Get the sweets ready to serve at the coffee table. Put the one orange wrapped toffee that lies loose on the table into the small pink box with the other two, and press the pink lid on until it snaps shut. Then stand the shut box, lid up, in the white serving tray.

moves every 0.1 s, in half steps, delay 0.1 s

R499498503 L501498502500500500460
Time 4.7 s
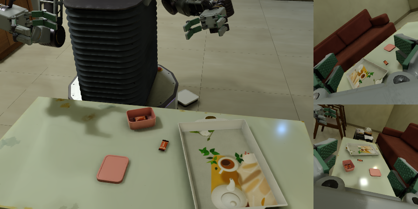C535 R411589476592518465464501407112e377635579 L537602499453507412416528547112e521616639

L497504488503498501460
L491514469508496499460
R500496500 L486528447514496498467
L479542431521494498500
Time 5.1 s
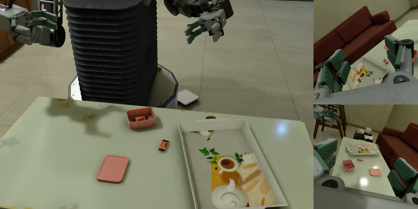C535 R411589476592518465464501407112e377635579 L536605494455511412416526547074e523617637

L473550427525490498500e560522451
L471550432527488497500
R499498503 L469552437527490497500e556520442
L465554439528490499500e546524435
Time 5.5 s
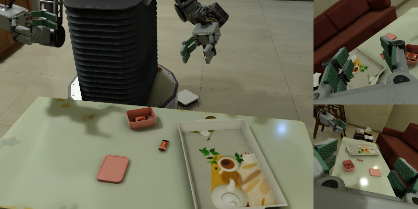C535 R412589476592518465464501407112e377635579 L530616478461529413413519545070e536622627

L464558439530488498500
L463562438533488497500
L460566437533488497500
L459566435533488497500
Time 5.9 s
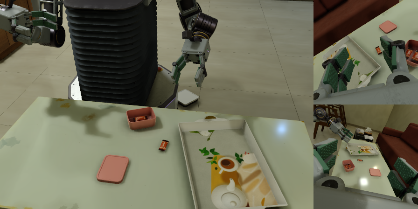C535 R412589476592518465464501407112e377635579 L521631464468550419410511542070e540629610

L458564435533488497500
L458562437533488497500
L462558440532490498500e464516400
L467550449525492498500e468508414
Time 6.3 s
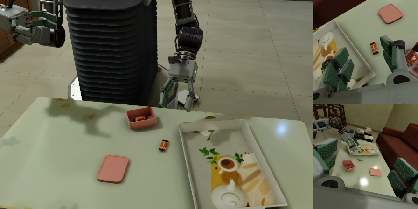C535 R412589476592518465464501407112e377635579 L512646450477569432407504535070e534636587

L472540460521492498500e496498430
L479526472517494499500e525492446
L489514483511496500500e532490463
L495506493e518494481
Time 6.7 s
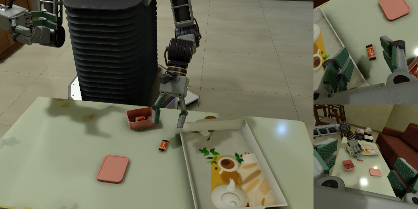C535 R411589476592518465464501407112e377635579 L506654441482579442405500531070e532636571

L497500499
hold
hold
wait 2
L501494502
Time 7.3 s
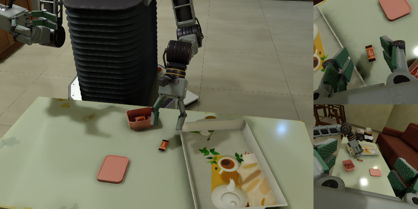C535 R411589476592518465464501407112e377635579 L506655441482580443405500530070e534635569

hold
hold
L498500501500500500472
L492516492e524492490
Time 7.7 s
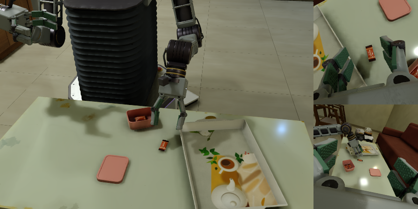C535 R411589476592518465464501407112e377635579 L506655441482580443405500530070e534635569

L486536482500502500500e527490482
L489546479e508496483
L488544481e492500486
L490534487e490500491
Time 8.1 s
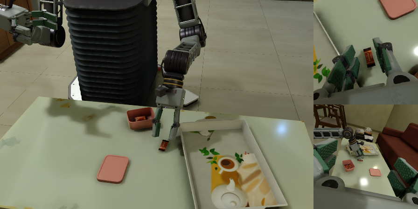C535 R412589476592518465464501407112e377635579 L504664437481580443405500531042e538634567

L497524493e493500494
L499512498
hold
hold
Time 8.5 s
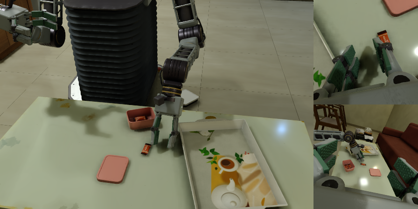C535 R412589476592518465464501407112e377635579 L503669435481580443405500531042e536634566

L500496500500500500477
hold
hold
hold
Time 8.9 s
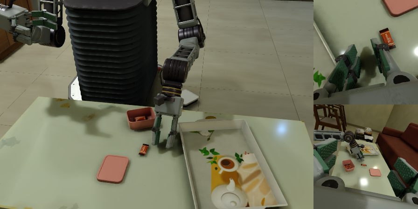C535 R411589476592518465464501407112e377635579 L503669435481580443405500531025e536634566

hold
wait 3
L499478503500500500523
L494458502500500500540e519492488
L477450501498498501540e533486480
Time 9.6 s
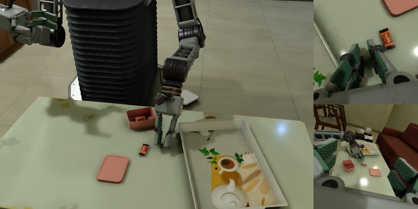C535 R411589476592518465464501407112e377635579 L503667435481580443405500531019e536634565

L458454503498496501540e535484474
L452466505498496501523e526486474
L454476504498496501500e518488475
L465484504e510490478
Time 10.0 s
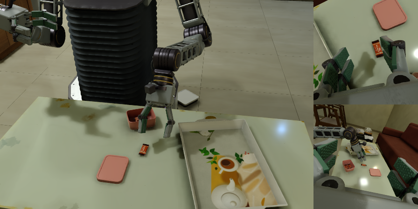C535 R411589476592518465464501407112e377635579 L495658436483579442404500529070e543631561

L477486501500498500500e506494484
L488494503e502496490
L494496502
hold
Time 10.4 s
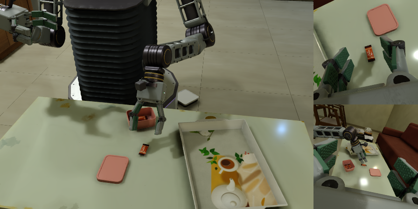C535 R411589476592518465464501407112e377635579 L490656436484579441404500527070e545630558

hold
L496518491498500501472
L491540480
L490546476500500500500
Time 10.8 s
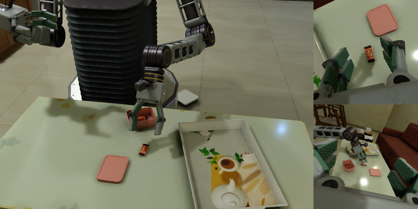C535 R411589476592518465464501407112e377635579 L489658436484579441404500527069e544630557

L491540480e492498482
L495532487e500496485
L497522493e501496491
L499510498
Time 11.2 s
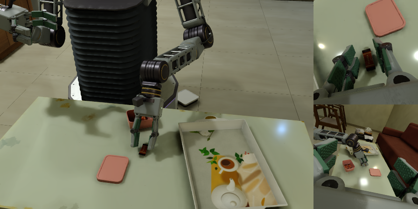C535 R411589476592518465464501407112e377635579 L487668431484579441404500527042e542630554

hold
hold
L500498500500500500477
hold
hold
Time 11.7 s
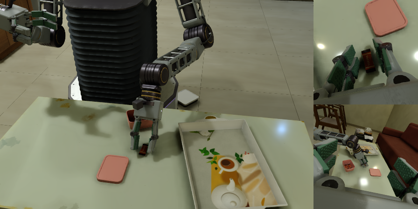C535 R411589476592518465464501407112e377635579 L487669430484579441404500527042e542629554

L499500503
hold
hold
L499500503500500500496
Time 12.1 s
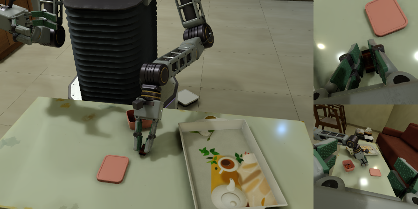C535 R411589476592518465464501407112e377635579 L487669430484579441404500527021e542629554

hold
hold
L499478503
L500454506
L501432517501496502500
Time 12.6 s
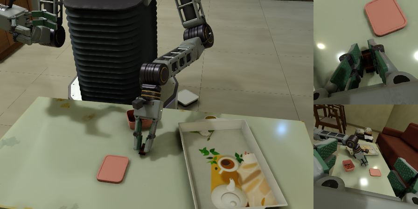C535 R411589476592518465464501407112e377635579 L487668431484579441404500527021e543629554

L497428529501492502500e526488495
L493450540500488500500e561468485
L490476548500484500500e584448473
L491490551501484502500e587434465
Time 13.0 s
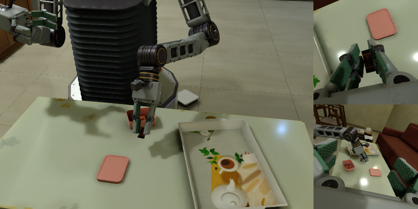C535 R411589476592518465464501407112e377635579 L487655436487579440402500521021e550626553

L491492551501484502500e578426458
L491496550503484501500e564422451
L492498549503484501500e550424449
L494500548501486502500e535428450
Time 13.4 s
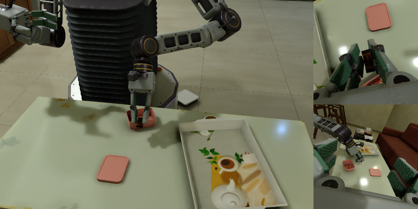C535 R412589476592518465464501407112e377635579 L485654447495579439400500508021e567610544

L494500548500486500500e525432452
L493498551502484499500e514438451
L494498552503482501500e505448455
L494498552503482501500e498458460
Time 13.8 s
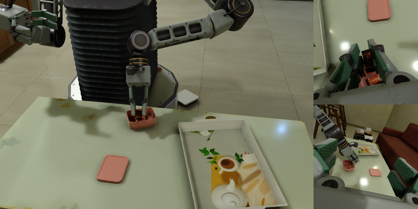C535 R412589476592518465464501407112e377635579 L484654458503579438400500496021e574595534

L492498553502482499500e491468463
L492498553502482499500e486476467
L495498545500484500500e485486476
L496498532500488500500e489496483
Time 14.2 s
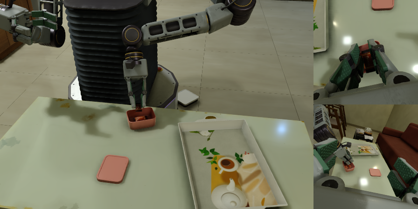C535 R412589476592518465464501407112e377635579 L483654470511579440402500482021e573588527

L497498519e492500491
hold
L498496501500500500500
hold
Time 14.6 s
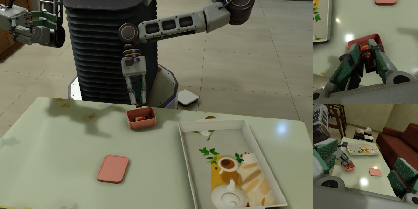C535 R411589476592518465464501407112e377635579 L483654474514579440403500476021e571587525

hold
hold
L507500486
L513504469
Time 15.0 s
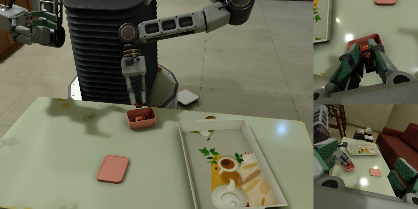C535 R411589476592518465464501407112e377635579 L483654474514579440403500476021e571587524

L514514466500498500500
L511524474
L506530484
L502532495e492498491
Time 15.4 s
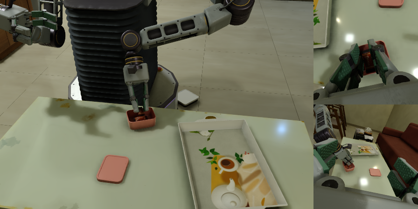C535 R411589476592518465464501407112e377635579 L486659467515579440403500475021e571587524

L500526500e491490484
L500516500500500500510e492490486
L499508503500500500509e494494492
Le497500497
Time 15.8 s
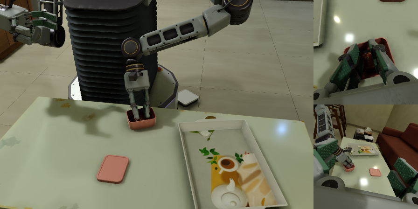C535 R411589476592518465464501407112e377635579 L486665466515579440403500475029e570586522

hold
hold
L500496500
hold
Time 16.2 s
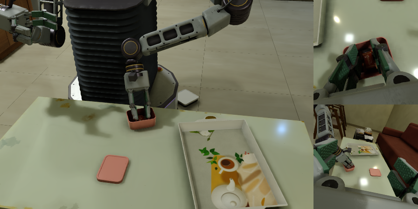C535 R412589476592518465464501407112e377635579 L486665466515579440403500475030e569586522

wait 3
L499474503
L499452503500502500540
L493442488500506500540
L484444468500508500540
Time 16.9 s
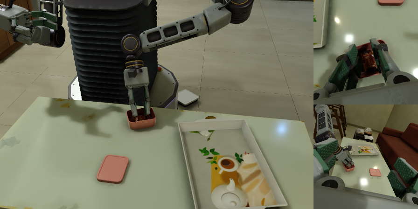C535 R412589476592518465464501407112e377635579 L486660466514579440403500476032e571584522

L472464440500514500540
L468488418500520500536e472490470
L466500410500522500500e470492469
L464500411500522500500e465496469
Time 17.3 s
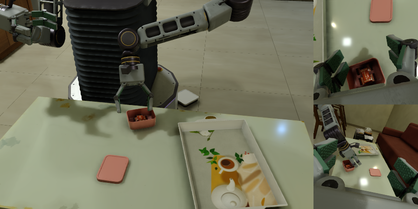C535 R411589476592518465464501407112e377635579 L480653454508579439401500486099e568581518

L464504411498522501500e462500471
L464506411498522501500e460500471
L469512416498520501500
L471516421498518501500
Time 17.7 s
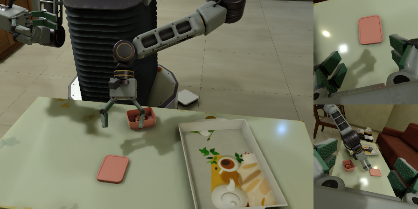C535 R412589476592518465464501407112e377635579 L472654434498579439400500503100e560580512

L475520435498516501500
L478518448498514501500
L484514463498510501500
L490508476500506500500
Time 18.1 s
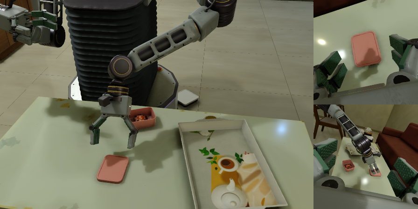C535 R411589476592518465464501407112e377635579 L467659418491579439401500515100e551582507

L495502489
hold
hold
L506512489498500501495
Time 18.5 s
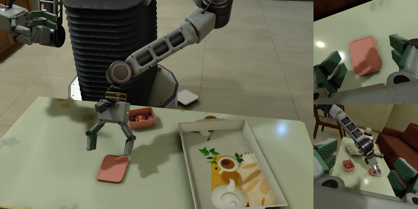C535 R411589476592518465464501407112e377635579 L465660415489579440402500518100e548582506

L510526476
L509530475
L504528479500498500500
L503524486
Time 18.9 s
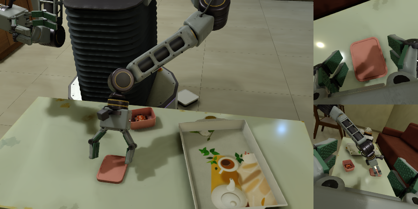C535 R411589476592518465464501407112e377635579 L467665411489579439402500518095e546584506

L500518494e485502495
L499508498e490500496
hold
hold
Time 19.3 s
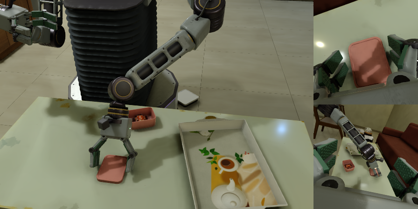C535 R411589476592518465464501407112e377635579 L467670408490579439401500517095e543586505

L501496502500500500475
hold
hold
hold
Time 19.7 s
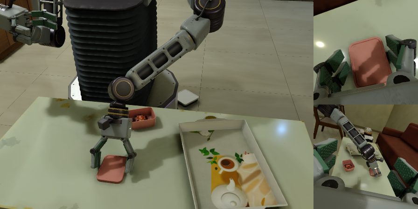C535 R411589476592518465464501407112e377635579 L467670408490579439401500517082e543586505

hold
hold
L500474504
L501448508500502500500
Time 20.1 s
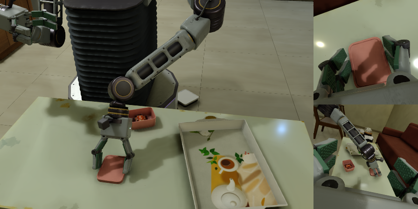C535 R411589476592518465464501407112e377635579 L467669409490579439401500517078e543585505

L508428518500508500500
L513426536500516500500
L519448551498526501500
L525478559500532500500e567474530
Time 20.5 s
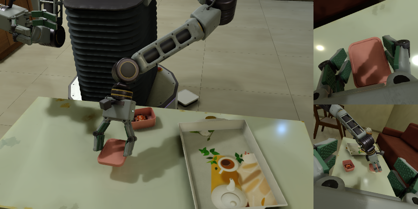C535 R411589476592518465464501407112e377635579 L469655414484578440403500525078e552580507

L527494564500536500500e564474534
L527498564500536500500e559478536
L528500566500536500500e555476538
L528500566500536500500
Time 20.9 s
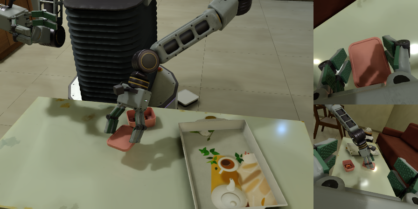C535 R411589476592518465464501407112e377635579 L475654428469578446413500550078e567574514

L528496566500538500500
L528498566500538500500
L527498564500536500500
L526498563500534500500
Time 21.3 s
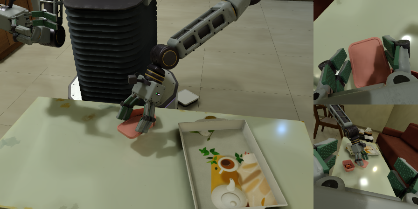C535 R412589476592518465464501407112e377635579 L482654442455578457430500572078e578568523

L525498559500534500500e525468524
L525498559500534500500
L524496557499532498500
L525498559501532497500
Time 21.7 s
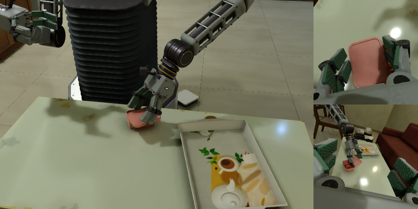C535 R412589476592518465464501407112e377635579 L488654455446578469451500587078e585562531

L523500555502530499500
L520498548500526500500
L516498539500522500500
L512498528500516500500
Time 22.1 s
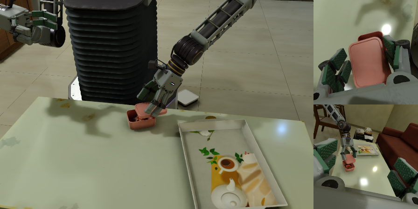C535 R412589476592518465464501407112e377635579 L493654467441579481470500595078e590561538

L507498517500508500500
L501498508500504500500
hold
hold
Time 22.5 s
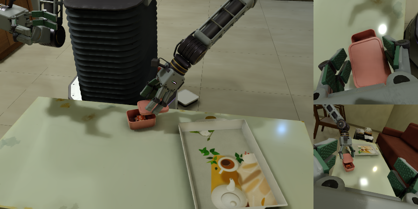C535 R412589476592518465464501407112e377635579 L494654470440578485476500597078e591561540

hold
L489500494504498505500
L477504488507496510500
L472506486507496512500
L474506485507498512500
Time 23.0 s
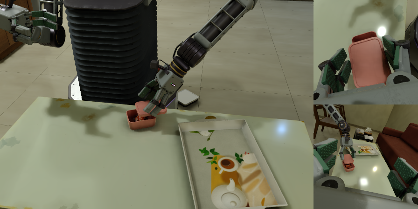C535 R412589476592518465464501407112e377635579 L491655468437576487475496597078e590562538

L478508490505500511500
L482508494503500507500
L487506499
L489504500
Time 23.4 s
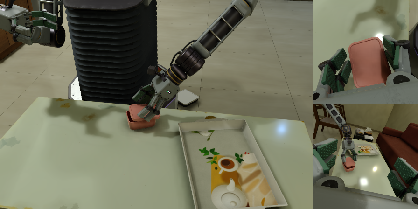C535 R412589476592518465464501407112e377635579 L487658466431572490475490596078e587566534

L489502505
L486498508
L488500507498500494500
L492504506494500492500
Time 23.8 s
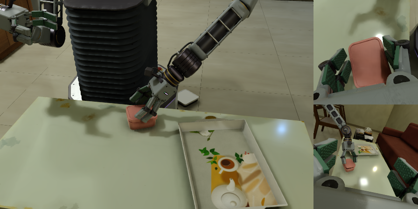C535 R412589476592518465464501407112e377635579 L484659466431572489475490596078e586567533

L492504506493500488500
L492506506492500486500
L493508505493500488500e490488482
L495510504494500492500
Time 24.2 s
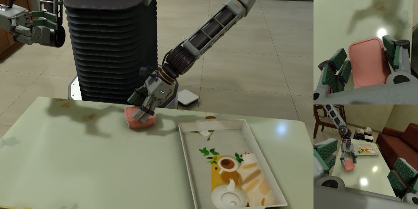C535 R412589476592518465464501407112e377635579 L483661467437577486474497597078e585565531

L499512503
L499520503
L499524503
L499524503
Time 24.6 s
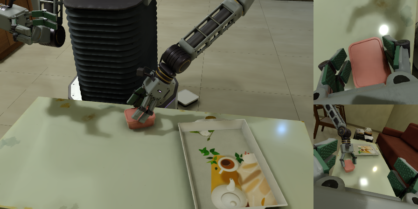C535 R412589476592518465464501407112e377635579 L482662467440579484474500597079e584564529

L499524503
hold
R500498500
hold
L500518504
L500498504
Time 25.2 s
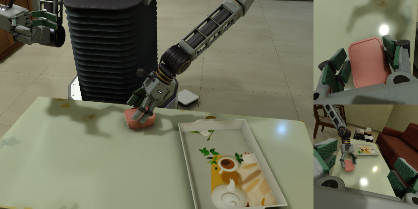C535 R412589476592518465464501407112e377635579 L482662467440579484474500597078e584564529

L502472504
L504436498500498500500
L512418493499492498500
L533442475500480500500
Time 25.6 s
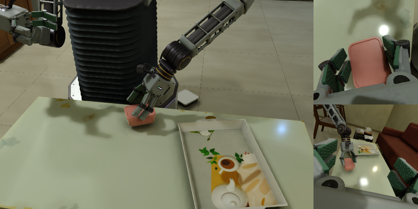C535 R412589476592518465464501407112e377635579 L482656467440579483473500596078e586562531

L551476461501472502500
L552492459500470500500
L544496464500474500500
L530496474500480500500
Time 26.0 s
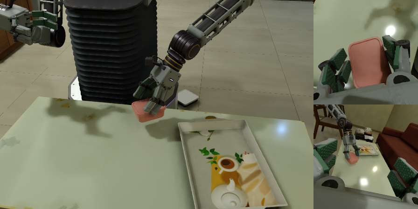C535 R412589476592518465464501407112e377635579 L492649460445579473456500590078e590559537

L520498485500486500500
L510498493
hold
hold
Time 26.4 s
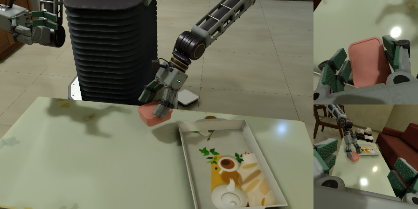C535 R412589476592518465464501407112e377635579 L497649455448579467446500584078e591559538

hold
hold
hold
L496496502
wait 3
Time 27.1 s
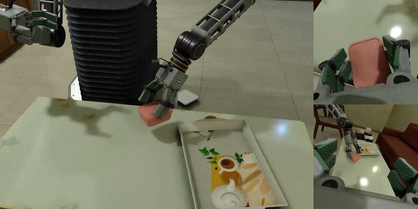C535 R412589476592518465464501407112e377635579 L497649455448579467446500584078e591559538

L513496490499492498500
L528496479499482498500
L542496467500474500500
L551496461500466500500e500494500
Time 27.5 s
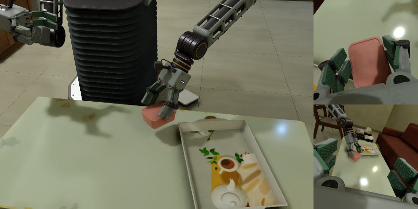C535 R412589476592518465464501407112e377635579 L501649452452579462439500579078e591559539

L556496457500464500500
L559494454498464501500
L559496455500464500500
L557496456500462500500
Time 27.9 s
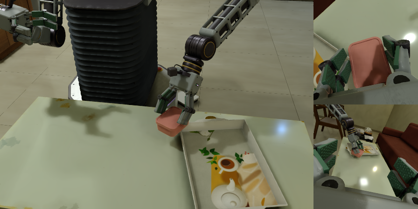C535 R412589476592518465464501407112e377635579 L514649442463579451420500560078e592558540

L557496454499462498500
L557496454499464498500
L557494456500464500500
L557494456498462501500
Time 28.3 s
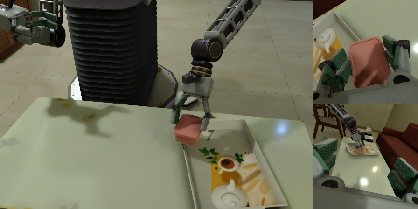C535 R412589476592518465464501407112e377635579 L527649431479579442406500535078e591559539

L557496456500462500500e490500481
L559496455500464500500
L559498455499464498500
L556506459499466498500
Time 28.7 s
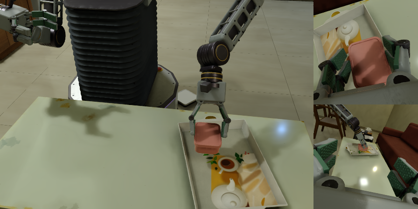C535 R412589476592518465464501407112e377635579 L540649421496579438400500507078e589559536

L544526466500478500500
L531544476500490500500
L519546488
L510534493
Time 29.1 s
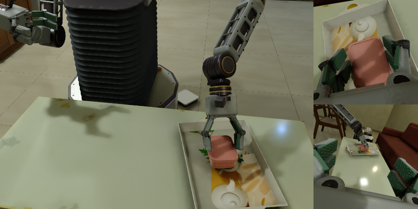C535 R412589476592518465464501407112e377635579 L549656414505579438400500492078e585563530

L504524498
L499520503500500500517
hold
L497506503
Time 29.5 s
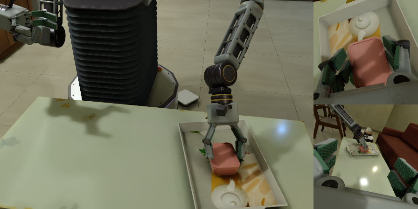C535 R412589476592518465464501407112e377635579 L550662413505579438400501492082e583565528

hold
hold
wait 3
L500494500
hold
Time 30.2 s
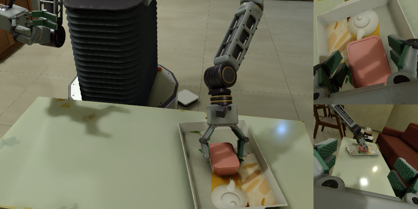C535 R412589476592518465464501407112e377635579 L550662413505579438400500493095e583566528

hold
hold
L499478509500500500517e506486504
L499458518
L497440529
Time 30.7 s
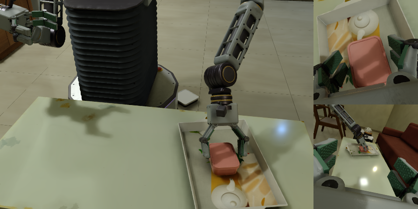C535 R412589476592518465464501407112e377635579 L550661414505579438400500493096e584564529

L496434543
L495436550
L495444554
L496452547
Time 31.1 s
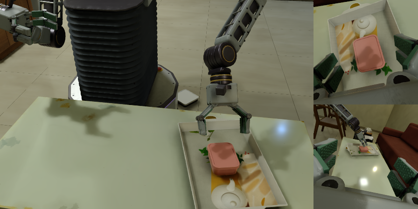C535 R412589476592518465464501407112e377635579 L550648422505579438400500492112e590559538

L497460538
L496470528
L498480520499500498500
L496488510
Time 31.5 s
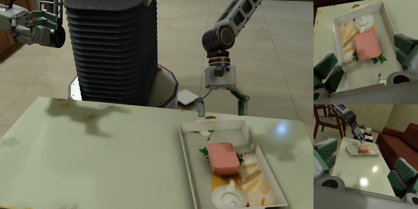C535 R412589476592518465464501407112e377635579 L549640431505579438400500492112e595557546

hold
hold
L501496502
hold
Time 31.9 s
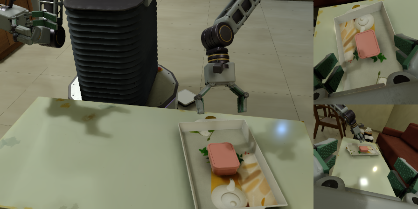C535 R412589476592518465464501407112e377635579 L549639432505578438400501492112e595556547

hold
hold
hold
hold
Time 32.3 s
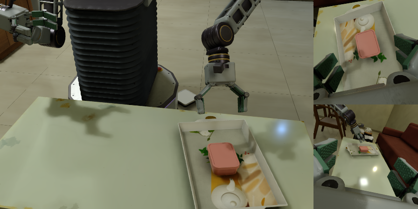C535 R412589476592518465464501407112e377635579 L549639432505578438400501492112e595556547

hold
hold
hold
hold
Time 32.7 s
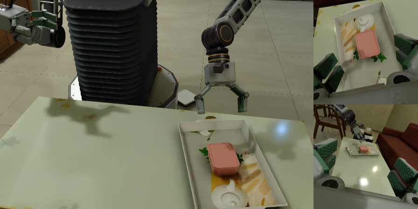C535 R412589476592518465464501407112e377635579 L549639432505578438400501492112e595556547

done
